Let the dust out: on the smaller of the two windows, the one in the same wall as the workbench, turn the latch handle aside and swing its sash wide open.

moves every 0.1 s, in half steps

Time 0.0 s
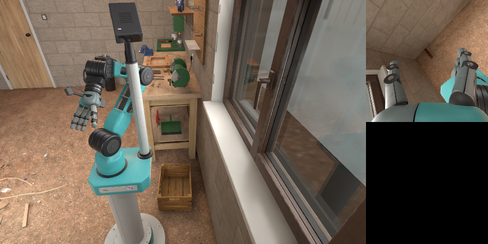C534 R411603401492565425421542545106t500436622i519562623m500562623r481562623

hold
R512496500498492498500t500503500i500496500m500496500r500496500
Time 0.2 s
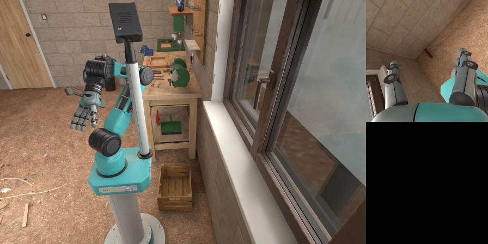C534 R411603401492565425421543545106t500436622i519562623m500562623r481562623

R528492501497482495500t500507500i500493500m500493500r500493500
R546484503493468495500t500510500i500490500m500490500r500490500
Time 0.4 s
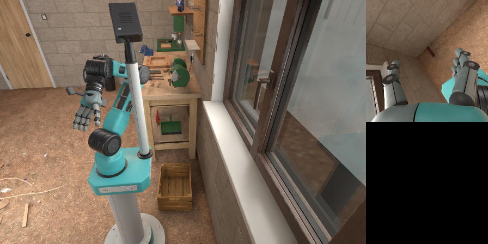C534 R415602401500564423419545537101t500441622i519557624m500557624r481557624

R565478502489456492500t500511499i500490499m500490499r500490499
R573474502488450490500t500509499i500490499m500490499r500490499
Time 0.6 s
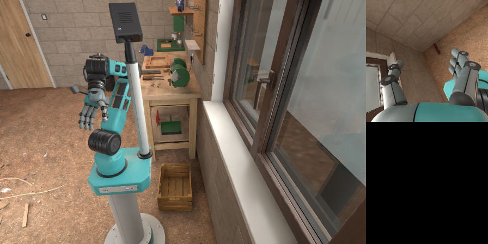C534 R422600402515561422415548521088t500447622i519550623m500550623r481550623

R575474502488448488500t500508500i500490500m500490500r500490500
R577472504488448490500t500506500i500490500m500490500r500490500
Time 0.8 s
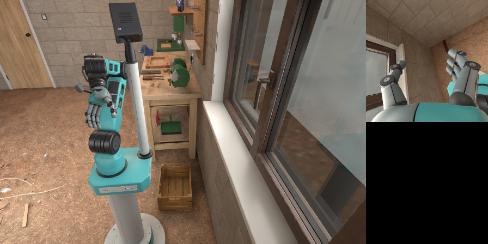C534 R430597402532556424415553503078t500451622i519544623m500544623r481544623

R578470505488448490500t500506500i500494500m500494500r500494500
R582468505488448490500t500507500i500495500m500495500r500495500
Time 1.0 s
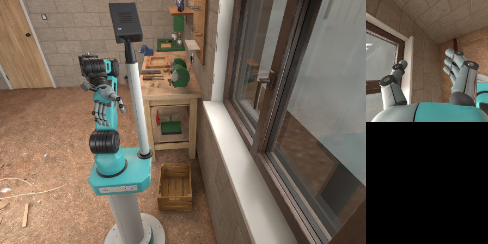C534 R438593403547552429418555485071t500454622i519540623m500540623r481540623

R584468506486448489500t500504500i500499500m500499500r500499500
R592466507483448491500t500504500i500495500m500495500r500495500
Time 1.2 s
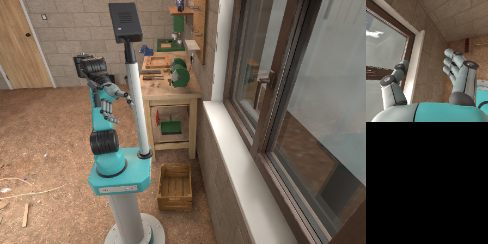C534 R447590403562546437424557467068t500457622i519539623m500539623r481539623

R596464510481450490500t500499499i500499500m500499500r500499500
R582470509483458491500t500502499
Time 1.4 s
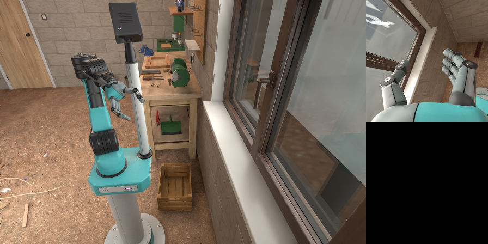C534 R457586404573541445433556451066t500457622i519537623m500537623r481537623

R559480509487472493500t500504500i500499500m500499500r500499500
R541486508491482496500t500513500i500494500m500494500r500494500
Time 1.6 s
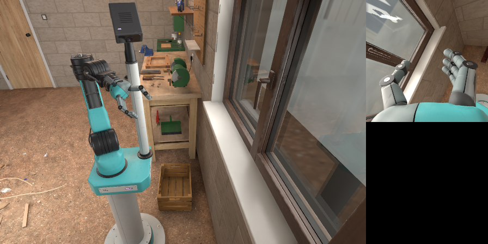C534 R462584405579537451438555444063t500459622i519537623m500537623r481537623

R537488507493486497500t500502500i500501500m500501500r500501500
R535490507493486497500i500502500m500502500r500502500
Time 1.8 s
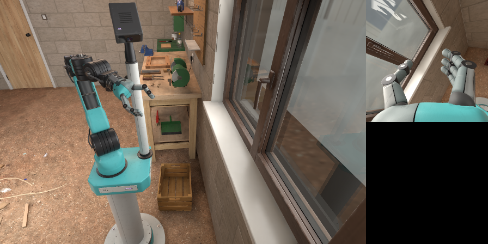C534 R466583406582535454442555439058t500463622i519536623m500536623r481536623

R535490507493486497500t500497500
R540488505491486496500
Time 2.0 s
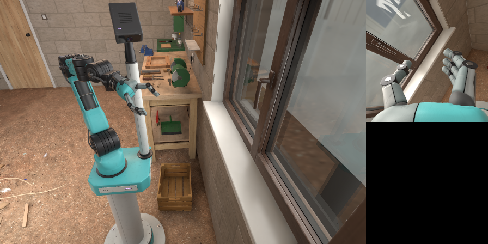C534 R470582407584533457446553435061t500461622i519538623m500538623r481538623

R561482512487478495500
R586474516479470494500
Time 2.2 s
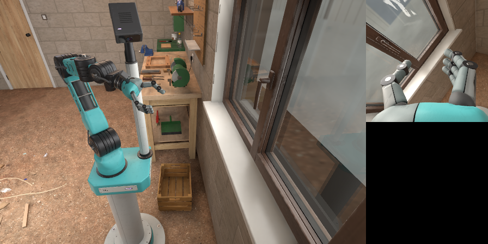C534 R477579408588529463453550427062t500461622i519538623m500538623r481538623

R608472522473466491500
R617470526469466490500
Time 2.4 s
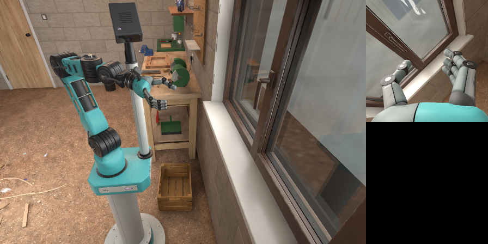C534 R488576411593523471464544418062t500461622i519538623m500538623r481538623

R624472532467470490500
R626474532466474487500
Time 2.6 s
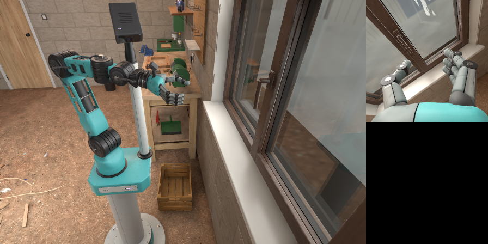C534 R502573414596517479474534410062t500461622i519538623m500538623r481538623

R624478534466476487500
R625480530463480489500
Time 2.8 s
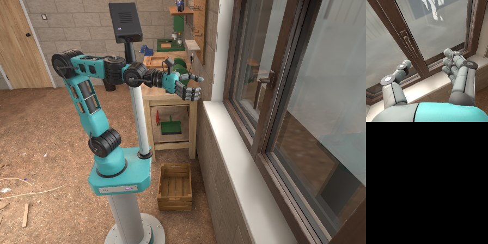C534 R514571417598511485483524404062t500461622i519538623m500538623r481538623

R617484528465484489500
R603490524468490488500
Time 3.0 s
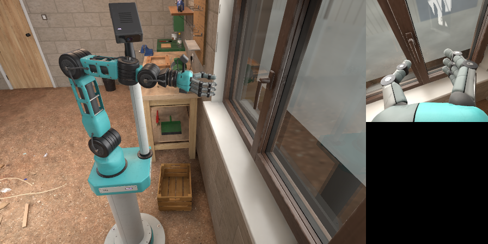C534 R526569420599506489488512401062t500461622i519538623m500538623r481538623

R580492517473492491500
R561496512481496494500
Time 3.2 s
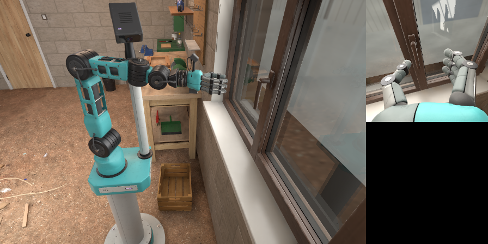C534 R534568422600502491491503400062t500461622i519538623m500538623r481538623

R536498505489498496500
R516500503
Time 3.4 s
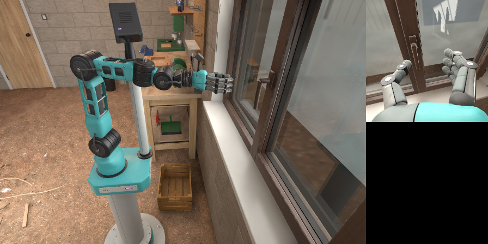C534 R537568422600500491491500400062t500461622i519538623m500538623r481538623

hold
hold
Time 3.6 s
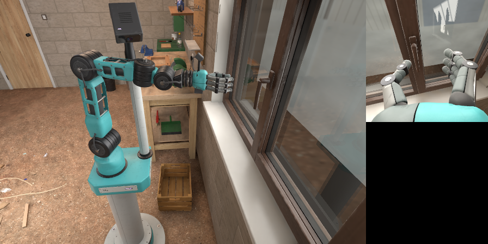C534 R537568422600500491491500400062t500461622i519538623m500538623r481538623

R502504500i500499500m500499500r500499500
R519524506501496504500t500504500i500496500m500496500r500496500
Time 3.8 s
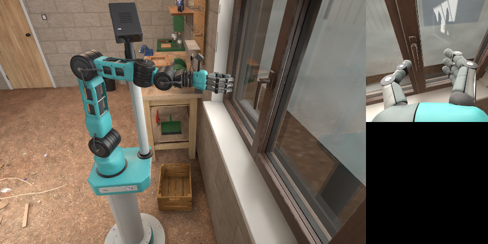C534 R538569422600500491491500400062t500461622i519538623m500538623r481538623

R540548514500490508500t500505500i500495500m500495500r500495500
R556562519500488510500i500495500m500495500r500495500
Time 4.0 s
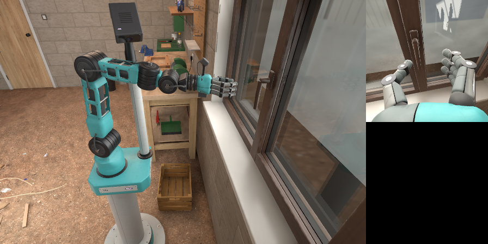C534 R543574424600504495495500400056t500464622i519534623m500534623r481534623

R563566522500488510500t500505500i500495500m500495500r500495500
R569568523500486512500t500505500i500495500m500495500r500495500
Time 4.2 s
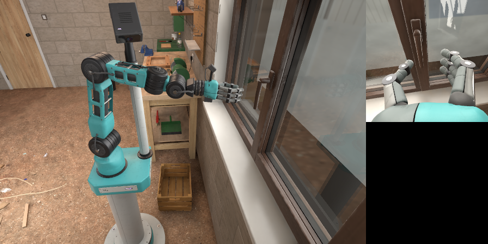C534 R550581426600508500500500400051t500466622i519532623m500532623r481532623

R574564520500486512500t500505500i500495500m500495500r500495500
R576556518500486512500t500505500i500495500m500495500r500495500
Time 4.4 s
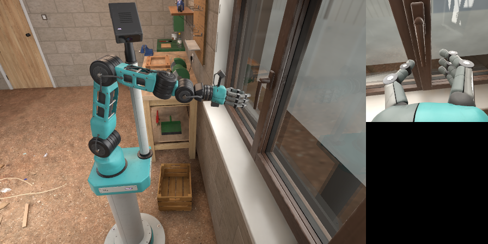C534 R557588429599512505505500400046t500469622i519529623m500529623r481529623

R580552517500488512500t500505500i500495500m500495500r500495500
R569538513500492508500t500505500i500495500m500495500r500495500
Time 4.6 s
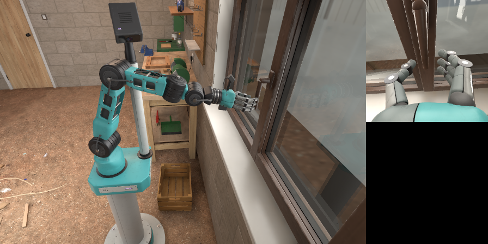C534 R566593430598517509509500400040t500471622i519526623m500526623r481526623

R557526511499494504500t500505500i500495500m500495500r500495500
R539512507t500505500i500495500m500495500r500495500
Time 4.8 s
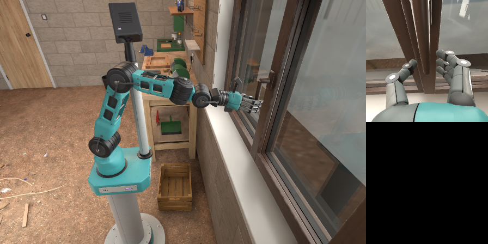C534 R571595431598517510511500401035t500474622i519523623m500523623r481523623

R528508503t500505500i500495500m500495500r500495500
R514504501t500506500i500495500m500495500r500495500
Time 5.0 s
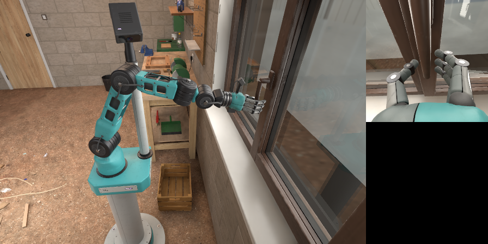C534 R573596432598518510511500401029t500476622i519521623m500521623r481521623

R508502500t500506500i500495500m500495500r500495500
R506500501t500506500i500495500m500495500r500495500
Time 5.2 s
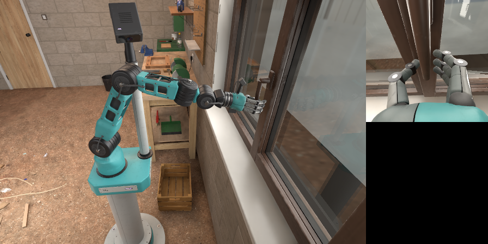C534 R574596432598517510511500401023t500480622i519518623m500518623r481518623

Rt500506500i500495500m500495500r500495500
R502502500t500506500i500495500m500495500r500495500
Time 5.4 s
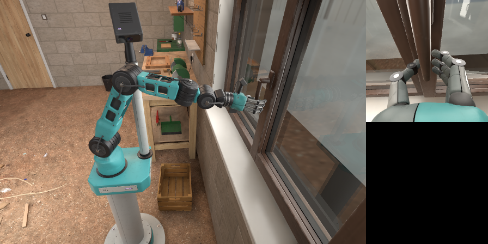C534 R574596432598517510511500401017t500483622i519515623m500515623r481515623

R502500500t500506500i500495500m500495500r500495500
R502500500t500506500i500495500m500495500r500495500
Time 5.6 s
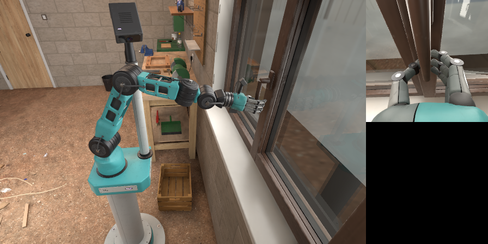C534 R575596432598517510511500401011t500486622i519512623m500512623r481512623

Rt500506500i500495500m500495500r500495500
Rt500506500i500495500m500495500r500495500
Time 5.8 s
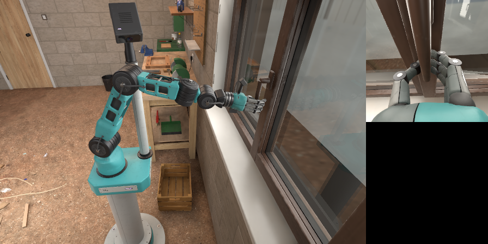C534 R575596432598517510511500401006t500489622i519510623m500509623r481509623

Rt500506500i500495500m500495500r500495500
Rt500506500i500495500m500495500r500495500
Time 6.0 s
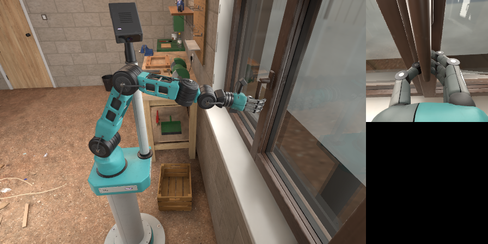C534 R575596432598517510511500401000t500492622i519507623m500507623r481507623

Rt500503498i500499499m500499499r500499499
R501500496t500510495i500496498m500496498r500496498
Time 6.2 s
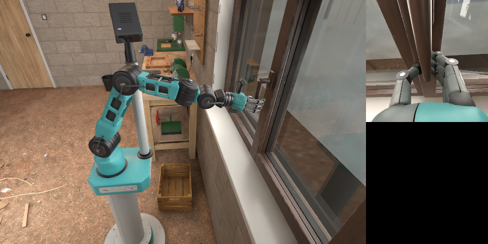C534 R575596432598517510511500401000t500493622i519505623m500506623r481505623

R503500482492500500500t500518489i500492495m500491495r500492495
R504498466482500499500t500522485i500489494m500488494r500489494
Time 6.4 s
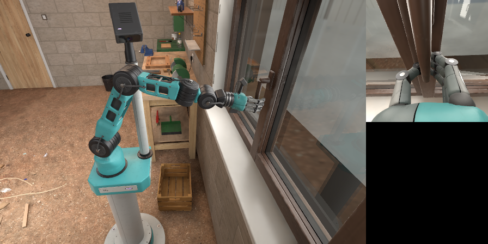C534 R575596431598518511511496401000t500494621i519501620m500505622r481501620

R503492450470502496500t500516490i500495497m500492496r500495497
R502486435464502495500t500510494i500502501m500496498r500502501
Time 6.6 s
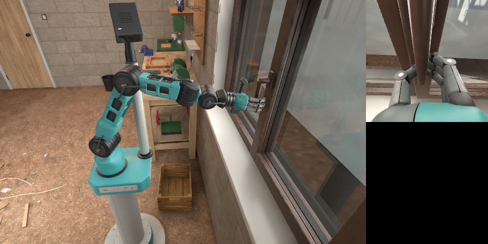C534 R576595429598517509511485402000t500490621i519497618m500503621r481497618

R500480423460502495500t500506498i500508504m500501500r500508504
R500474423460502495500t500506498i500508504m500504501r500508504
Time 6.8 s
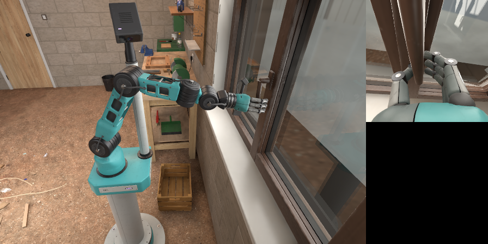C534 R577594424598517506511471405006t500482624i519501621m500502621r481501621

R499468431460502495500t500519493i500502501m500499500r500502501
R499466439462502495500t500533485i500494497m500494497r500494497
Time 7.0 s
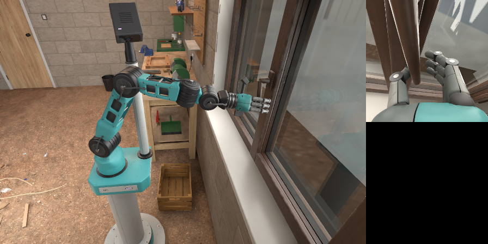C534 R577592420599516503510459409011t500477624i519503621m500503621r481503621

R501462443460500495500t500540481i500491496m500491496r500491496
R500458447460500495500
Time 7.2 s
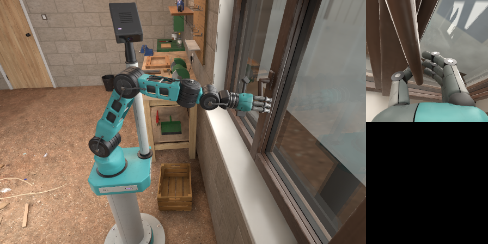C534 R578591417599515501509447416000t500487622i519497619m500498619r481497619

R497454451460500495500t500532483
R494450454460500495500t500526487i500500499m500498499r500500499
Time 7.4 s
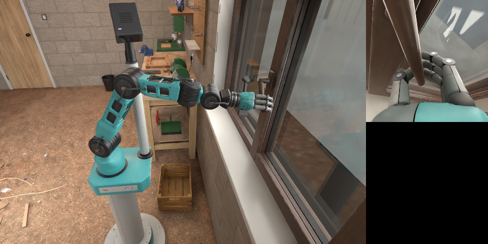C534 R578588415599514499509436424000t500488621i519495618m500499619r481495618

R492446458460500495500t500520492i500504502m500501501r500504502
R491442460460500495500t500513496i500508504m500504502r500508504
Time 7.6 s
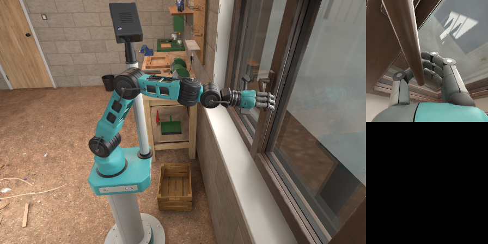C534 R578586413599513497508426434000t500487622i519497619m500500620r481497619

R492440466460500495500t500507499i500510505m500507503r500510505
R491438470460500495500t500513495i500505502m500504501r500505502
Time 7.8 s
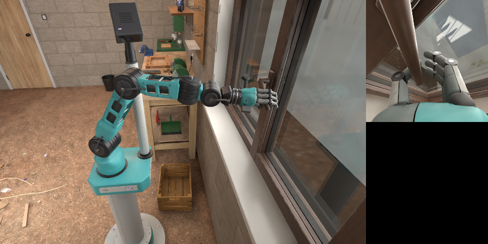C534 R578582411599511496507417444009t500480624i519503622m500503622r481503622

R493436474460500495500t500526489i500497499m500497499r500497499
R492434478461498493500t500538481i500491495m500490495r500491495
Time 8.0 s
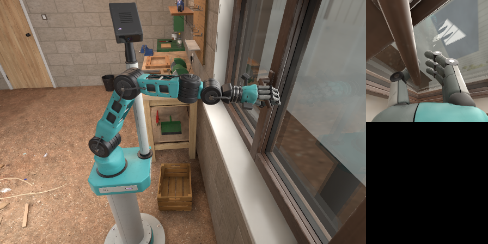C534 R579579410599509494505410456007t500480624i519502621m500502621r481502621

R491434484461498493500m500491496
R490430488460500495500t500533483
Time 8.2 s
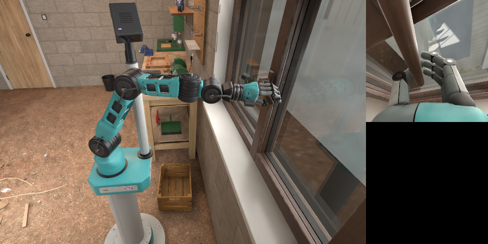C534 R579576409600506494504405469000t500488621i519496618m500499619r481496618

R487430493460500495500t500526487i500499500m500498499r500499500
R487432495460498495500t500517492i500504502m500501500r500504502
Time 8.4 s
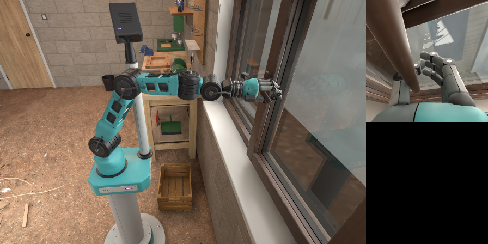C534 R578572409600503493502402482000t500491620i519496618m500501620r481496618

R490438500466498496500t500509497i500507504m500502501r500507504
R491444502476500498500t500503500i500510504m500505502r500510504
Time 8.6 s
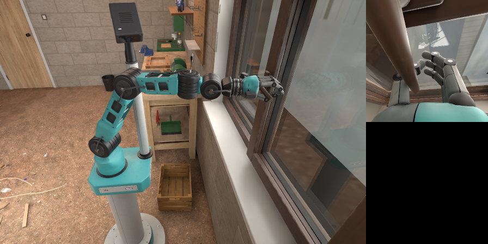C534 R578570409600501493501400493000t500489620i519500620m500503621r481500620

R491452502486500499500i500507503r500507503
Rt500515495i500501500m500499500r500501500
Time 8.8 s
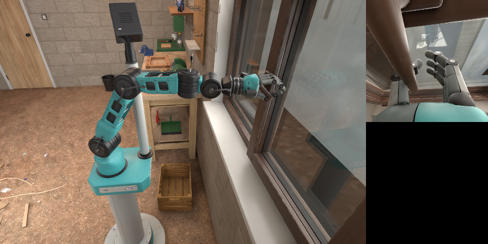C534 R578569409600500493500400496007t500484622i519504622m500505622r481504622

Rt500527488i500493497m500492497r500493497
Rt500531484i500490495m500490495r500490495
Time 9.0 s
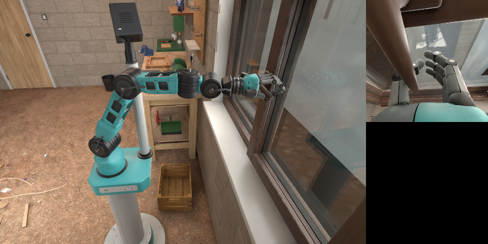C534 R578568409600500493499400497000t500490620i519501620m500502621r481501620

Rt500528486i500492496m500492496r500492496
Rt500521490i500498499m500495497r500498499
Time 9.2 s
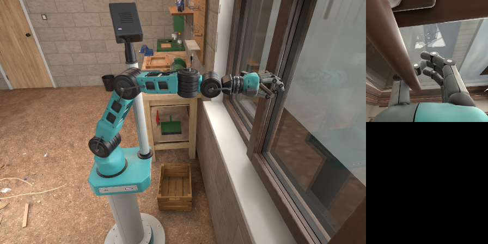C534 R578567409600499493498400497000t500493619i519496618m500503621r481496618

Rt500513495i500504502m500498499r500504502
R492482500t500507499i500507504m500501501r500507504
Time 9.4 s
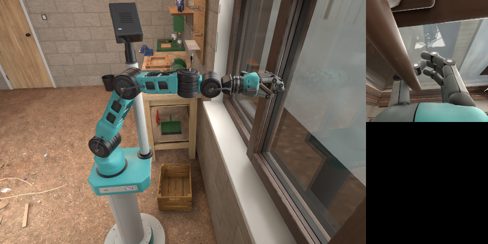C534 R578567409600498493498400497000t500492619i519498619m500503621r481498619

R489504496t500501501i500509504m500504501r500509504
R481528492501498506500m500503501
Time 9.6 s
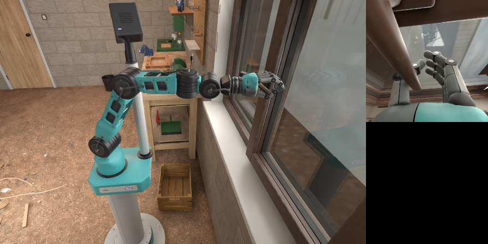C534 R577567408600497493497400497001t500490621i519503621m500505622r481503621

R469542490502498511500t500512496i500500499m500498499r500500499
R459546490501496514500t500520490i500493497m500492497r500493497
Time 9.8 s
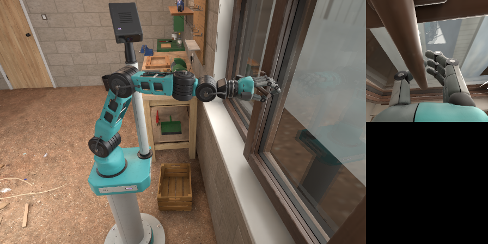C534 R573571408600500494499400497000t500495620i519503621m500506622r481503621

R445532490500494512500t500522487i500490495m500489495r500490495
R436520486498492510500t500513492i500496498m500492496r500496498
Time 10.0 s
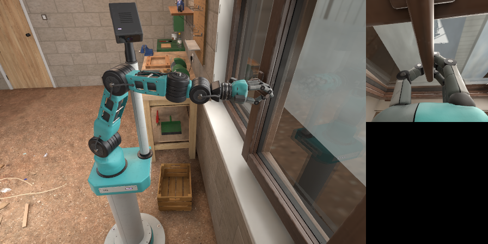C534 R568573407600503497503400497000t500500618i519497618m500508623r481504622

R426510482498492510500t500509495i500499500r500494497
R422508481499492508500t500513491i500498500m500486494r500490495
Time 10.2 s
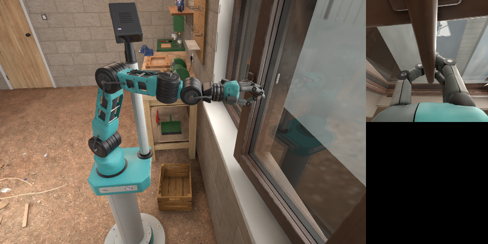C534 R559574405600505500505400498000t500500617i519497619m500509623r481502621

R427508478499492508500t500514491r500492496
R430506474497492507500t500514491i500498499m500485494
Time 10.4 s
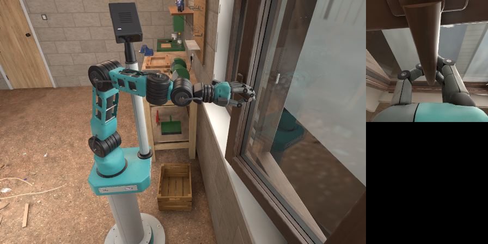C534 R552574403600508502508400500000t500502617i519496618m500509623r481500620

R430504471497492507500i500499499
R431502469497492507500i500499499m500484493
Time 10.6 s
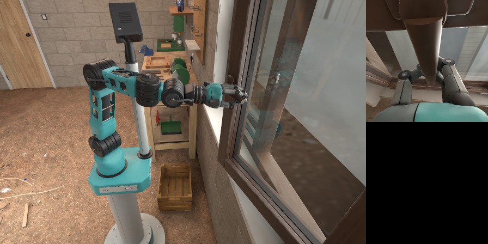C534 R545574400599510505510401501000t500503616i519495618m500510624r481499619

R431502467497492506500t500512492i500499500m500483493r500495498
R431502465497492506500
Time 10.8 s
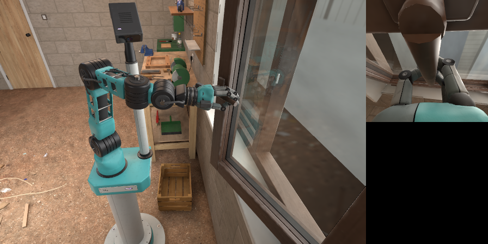C534 R538574396599512508512401503000t500504616i519495618m500510624r481498619

R434502461497492506500r500495498
R435502457495492505500t500507496i500502501m500485494r500498499
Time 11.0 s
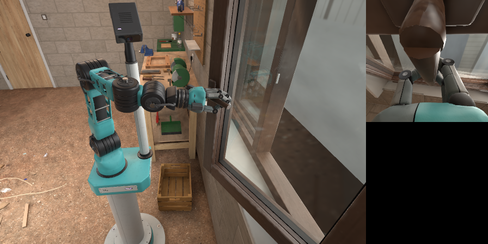C534 R531574392598514510514401505000t500504616i519494618m500510624r481498619

R441502458495492503500t500501500i500505503m500489496r500501501
R445502459495492503500t500494503i500508504m500493498r500504503
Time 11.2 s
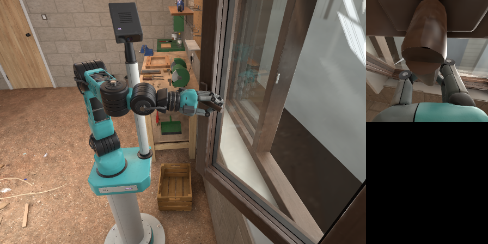C534 R525575388598516513515401507000t500502617i519497619m500510624r481499620

R452500462495494503500t500492503i500508504m500495499r500505503
R458500466495494503500m500495499
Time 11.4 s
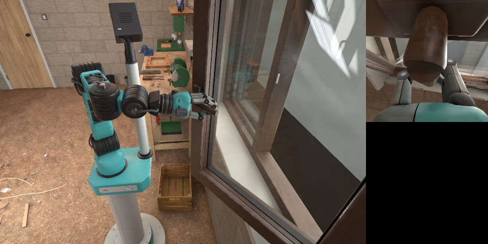C534 R520575384597517515516402509000t500498619i519502622m500509624r481502622

R465500469
R471500472498496502500
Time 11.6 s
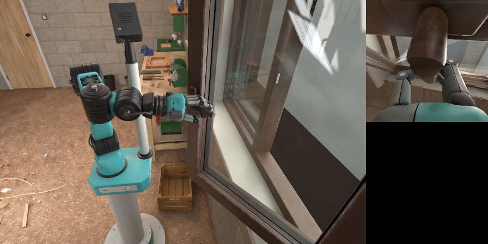C534 R516575381597518516517402510000t500496619i519503622m500508624r481504623

R476500477498496502500
R480502478498496502500m500497499
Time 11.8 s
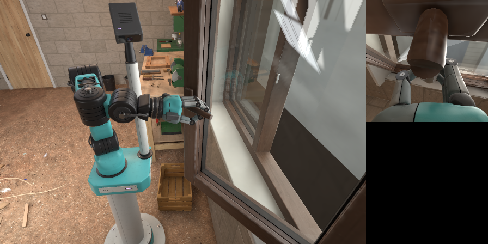C534 R514575379597519517517402512000t500496620i519504623m500508624r481505623

R485500485t500501500
R490500490498498500500t500503499i500499499m500496498r500498499
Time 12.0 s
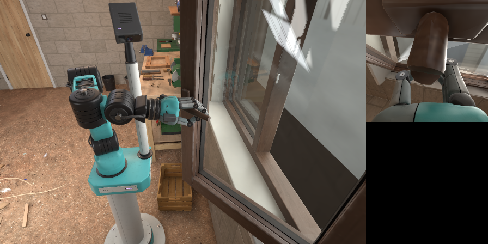C534 R512575378596519518517402512000t500496620i519504623m500507624r481505623

R495500495t500501500i500500499m500497499r500499499
Ri500501500
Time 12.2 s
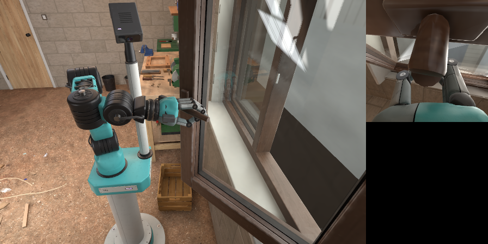C534 R512575377596519518517402513000t500496620i519504622m500508624r481504622

Ri500501501
hold
Rt500500501m500496498
Rt500494502i500505501m500502499r500506501
Rt500483503i500516501m500513500r500516502
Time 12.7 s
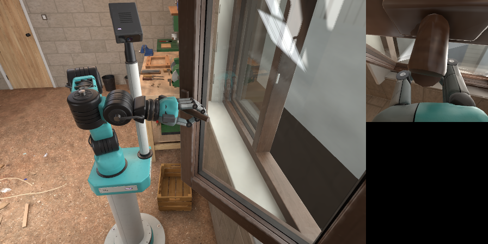C534 R512575377596519518517402513000t500495620i519505623m500508624r481505622

Rt500479501i500517500m500517499r500521501
Rt500479501i500519500m500515500r500519500
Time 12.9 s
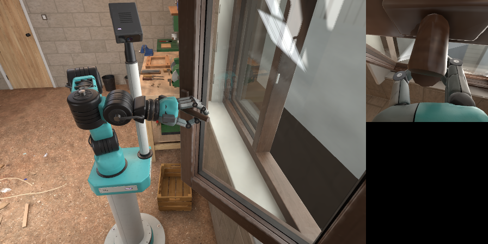C534 R512575377596519518517402513017t500485622i519515624m500516624r481516624

Rm500512499
Rt500492500
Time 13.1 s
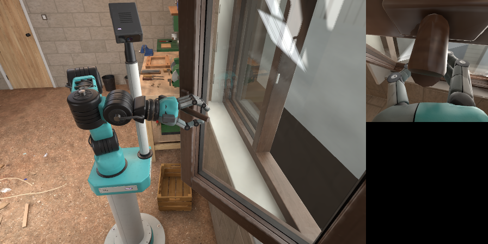C534 R512575377596519518517402513035t500475622i519524623m500524623r481526623

hold
hold
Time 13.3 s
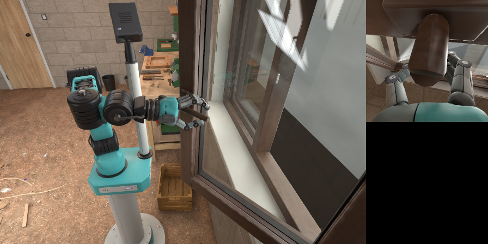C534 R512575377596519518517402513041t500471622i519527623m500528623r481528623

hold
R496498499502502500500
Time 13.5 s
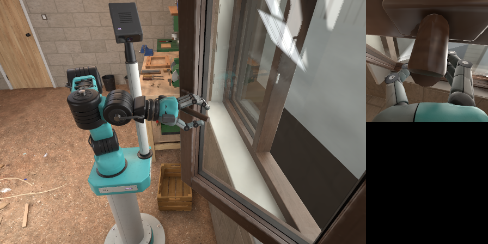C534 R512575377596519518517402513042t500471622i519528623m500528623r481528623

R482492499508508500500
R462486495516516499500
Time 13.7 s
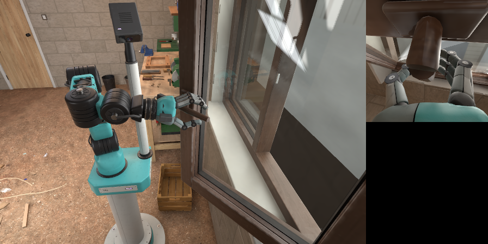C534 R510574377597518515517402508042t500471622i519528623m500528623r481528623

R445484492527526499500
R435486490535534500500
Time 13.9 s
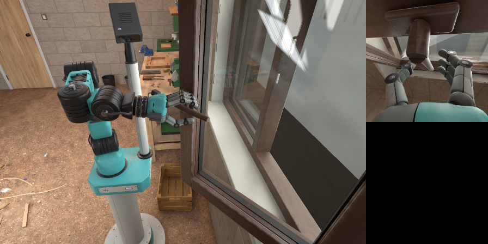C534 R503572376598517507517402496042t500471622i519528623m500528623r481528623

R432490493536536503500
R434496494536538503500
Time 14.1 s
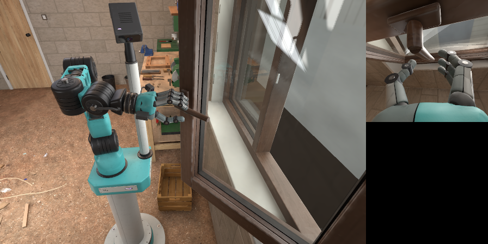C534 R496571375598517497516403481042t500471622i519528623m500528623r481528623

R439504499536538503500
R440508505536538503500
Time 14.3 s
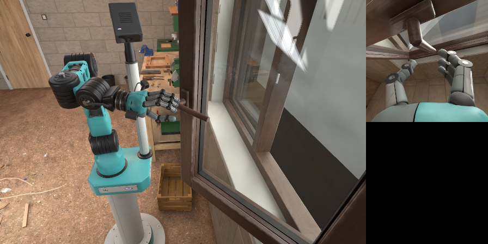C534 R490572375597519485513407466042t500471622i519528623m500528623r481528623

R447516510536538503500
R452520517536536503500
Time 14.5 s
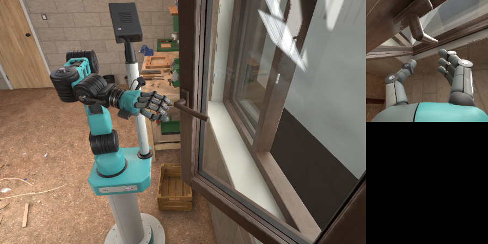C534 R485574376594522475508412453042t500471622i519528623m500528623r481528623

R463526525538534503500
R471528533540534502500
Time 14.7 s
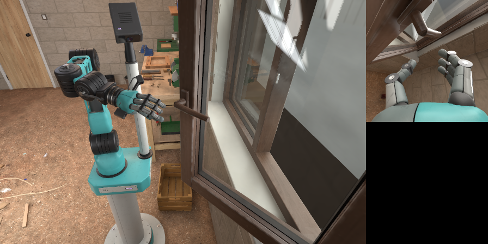C534 R481577378591527468503420441042t500471622i519528623m500528623r481528623

R484532542541532500500
R493536548543528496500
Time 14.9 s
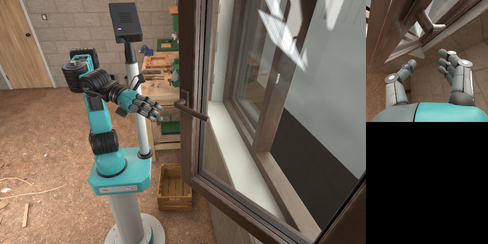C534 R479580383587531462495429429042t500471622i519528623m500528623r481528623

R504538552544526494500
R510538553542524492500
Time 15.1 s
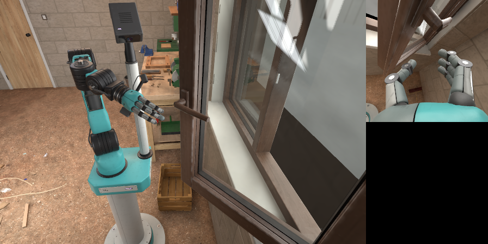C534 R480585388585535460486442420042t500471622i519528623m500528623r481528623

R508524534527514495500
R504510513511506498500
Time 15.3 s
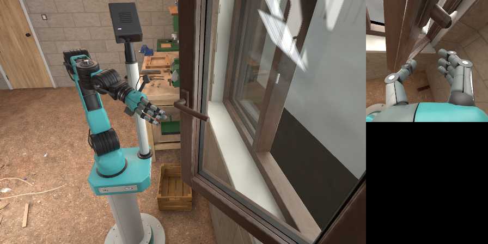C534 R480587391583537459482449416042t500471622i519528623m500528623r481528623

hold
hold
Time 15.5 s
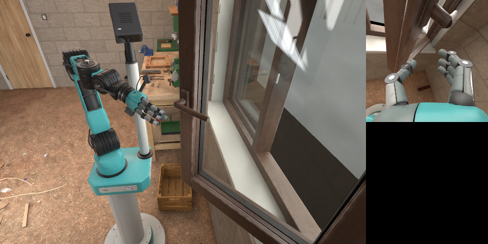C534 R481587391583537459481449416042t500471622i519528623m500528623r481528623

R514514523517508495500t500498500i500501500m500501500r500501500
R528530546534518490500t500495500i500505500m500504500r500504500
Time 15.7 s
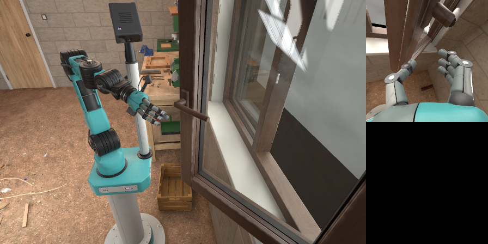C534 R482589394583538459477456413043t500470622i519528623m500529623r481529623

R536534556541522487500t500492500i500508500m500508500r500508500
R540532548537522487500t500489500i500511500m500510500r500510500
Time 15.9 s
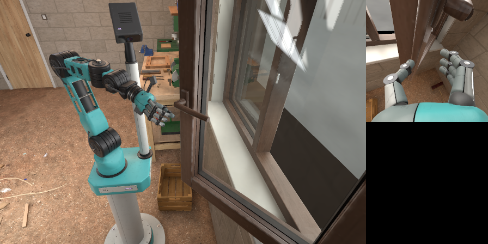C534 R486592399581541458468471410052t500466622i519533624m500533623r481533623

R545526543534524484500t500488500i500512500m500512500r500512500
R548520536529528485500t500487499i500512499m500512500r500512500
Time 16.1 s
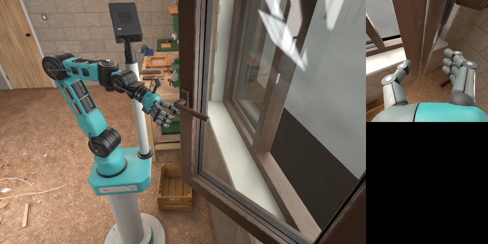C534 R491595403580541456459483410065t500460622i519540624m500540623r481540623

R551512520528534483500t500487499i500512499m500512500r500512500
R554508504526536482500t500487500i500512500m500512500r500512500
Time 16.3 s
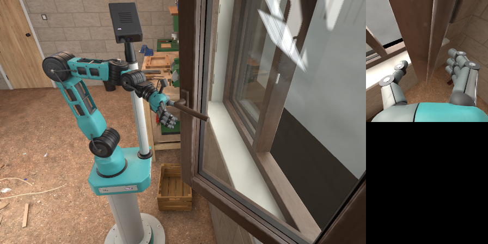C534 R496596405577541450448494415080t500453622i519547623m500547623r481547624

R552504485516524489500t500488500i500511500m500511500r500512500
R546500470t500487499i500511500m500509500r500511499
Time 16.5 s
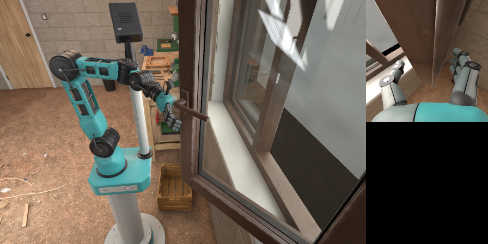C534 R501596403574541447442500419094t500446622i519554623m500554623r481555624

R531498463t500491500i500507500m500506500r500507500
R521500465i500506500m500506500r500506499
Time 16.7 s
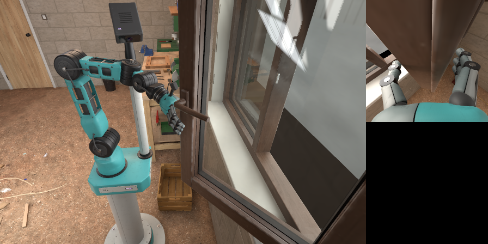C534 R504596399574541447442500419104t500440622i519560623m500558623r481560623

R496502467t500497501i500504500m500505500r500504500
R478504463498496500500t500497500
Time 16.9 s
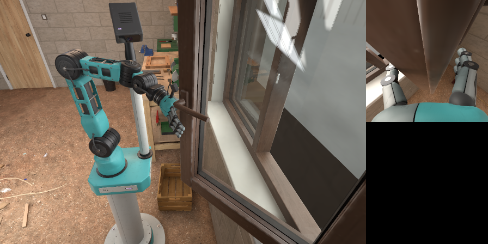C534 R504596396575541448443500418106t500433620i519563623m500562623r481563623

R462504454498494500500
R459508447500494500500t500504502
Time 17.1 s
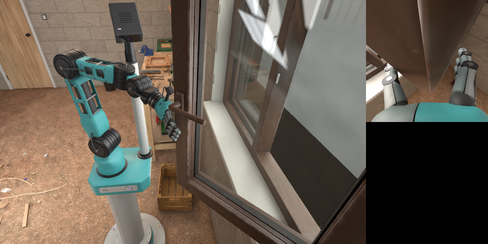C534 R500597392576541449445500417106t500432620i519563623m500563623r481563623

R450510440502492500500t500505503
R446512431500488502500t500506503
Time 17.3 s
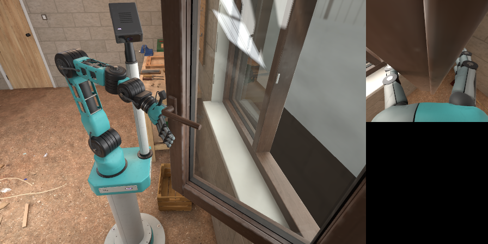C534 R495598386578541452448500415106t500432620i519563623m500563623r481563623

R443510426500488502500t500507503
R445512423500488500500t500507503
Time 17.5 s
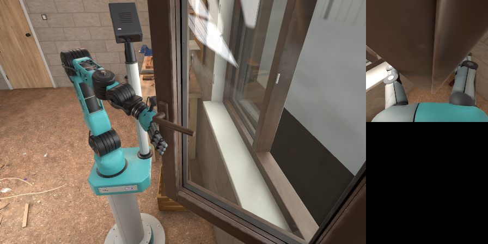C534 R489599378580541456451500413106t500436622i519563623m500563623r481563623

R449512423500488500500t500506502
R452512422500488500500
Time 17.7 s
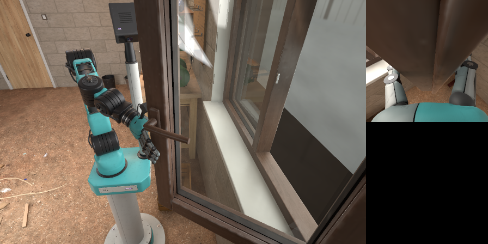C534 R484600371581541459455500411106t500438622i519563623m500563623r481563623

R454512422500486500500
R454512420500486500500t500501501
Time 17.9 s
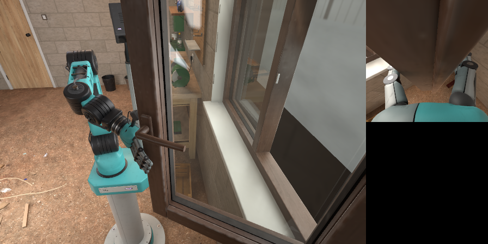C534 R480601363583541463460500408106t500439623i519563623m500563623r481563623

R456512418500488502500t500500501
R460512419500488502500
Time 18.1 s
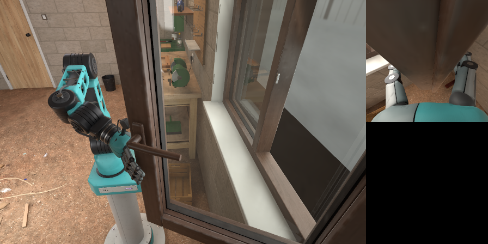C534 R475602355584542467464500407106t500437623i519563623m500563623r481563623

R464512420500488500500t500500501
R469512425500488500500t500501500
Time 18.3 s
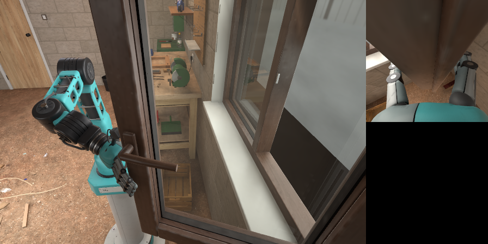C534 R472603346586542471468500405106t500437623i519563623m500563623r481563623

R475510430500490500500
R478510435500490500500t500499499
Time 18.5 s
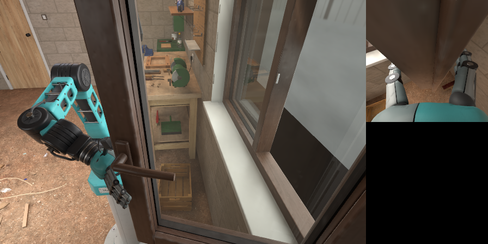C534 R469604339587542474471500404106t500438623i519563623m500563623r481563623

R483508442500492500500t500498499
R484508446500492500500t500498499
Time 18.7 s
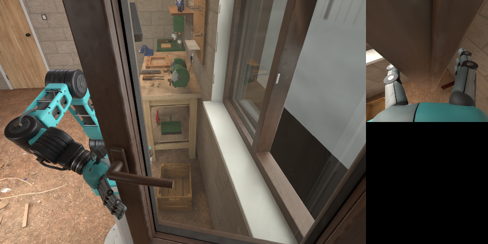C534 R468605334588542476474500403106t500436622i519563623m500563623r481563623

R488506455500494500500
R491506462500496500500
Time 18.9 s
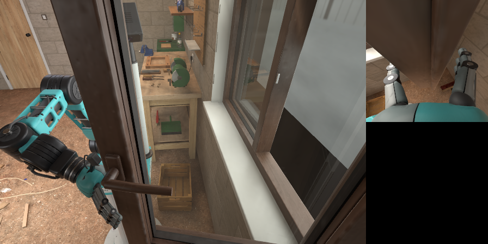C534 R466606329588542479476500403106t500436622i519563623m500563623r481563623

R495504471500496500500
R495504475500496500500
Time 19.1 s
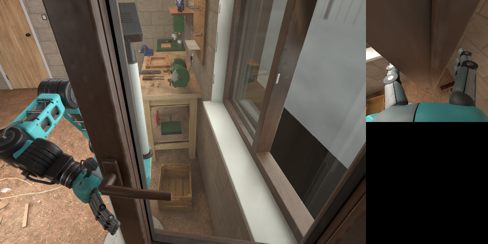C534 R466606326588542480478500402106t500436622i519563623m500563623r481563623

R496502487
hold
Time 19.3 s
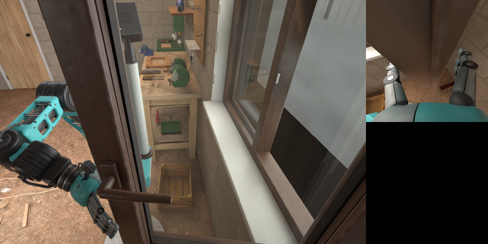C534 R465606325588542480478500402106t500435621i519563623m500563623r481563623

hold
hold
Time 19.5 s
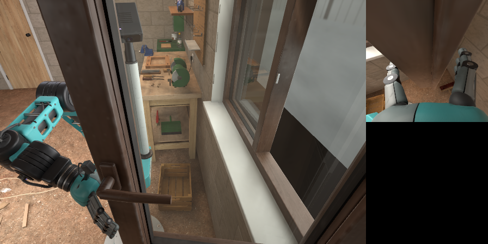C534 R465606325588542480478500402106t500435621i519563623m500563623r481563623

R486498512500504500500
R469498523502508502500
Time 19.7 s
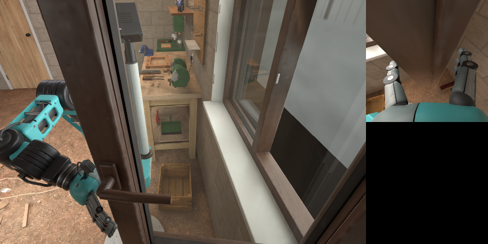C534 R463606327588542479477500403106t500435621i519563623m500563623r481563623

R443498530501514504500
R423500528503518507500
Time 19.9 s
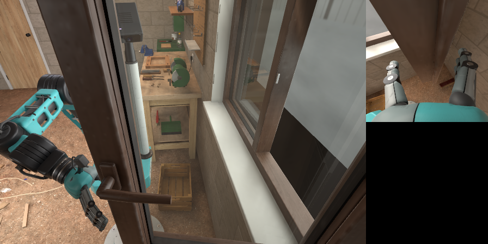C534 R457606329586544474471500404106t500435621i519563623m500563623r481563623

R405498531502526509500
R403498530504530511500
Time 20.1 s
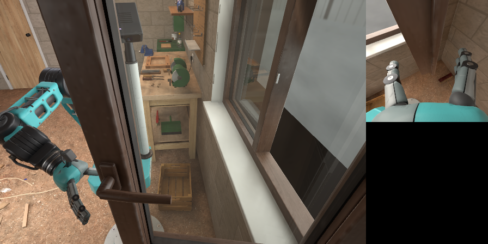C534 R447606332582547467462500407106t500435621i519563623m500563623r481563623

R416498527502526509500
R440500517503518507500
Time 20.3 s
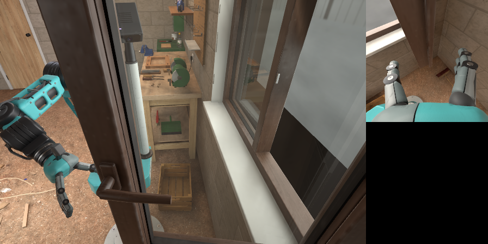C534 R439606335577549460454500411106t500435621i519563623m500563623r481563623

R470500507
hold
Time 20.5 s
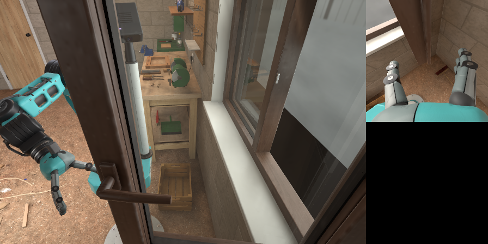C534 R436606335576550459452500412106t500435621i519563623m500563623r481563623

hold
hold
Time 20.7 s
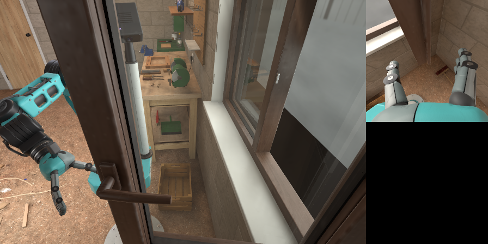C534 R436606335576551459452500412106t500435621i519563623m500563623r481563623

R500500500
hold
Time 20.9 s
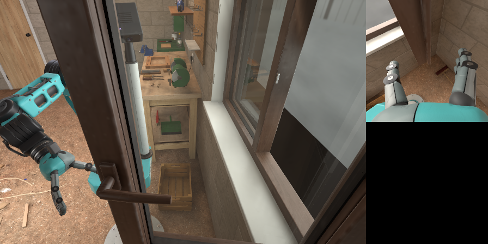C534 R436606335576551459452500412106t500435621i519563623m500563623r481563623

hold
hold
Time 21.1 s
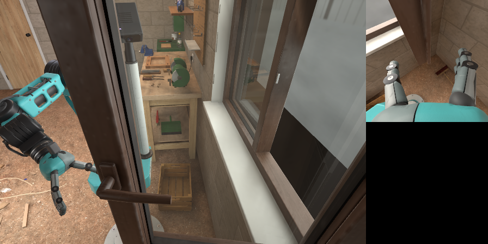C534 R436606335576551459452500412106t500435621i519563623m500563623r481563623

hold
hold
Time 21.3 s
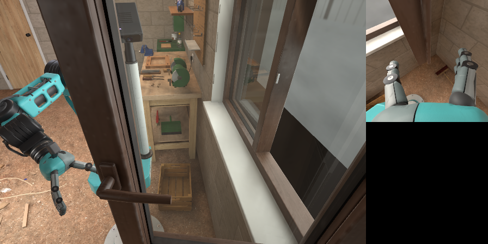C534 R436606335576551459452500412106t500435621i519563623m500563623r481563623

done
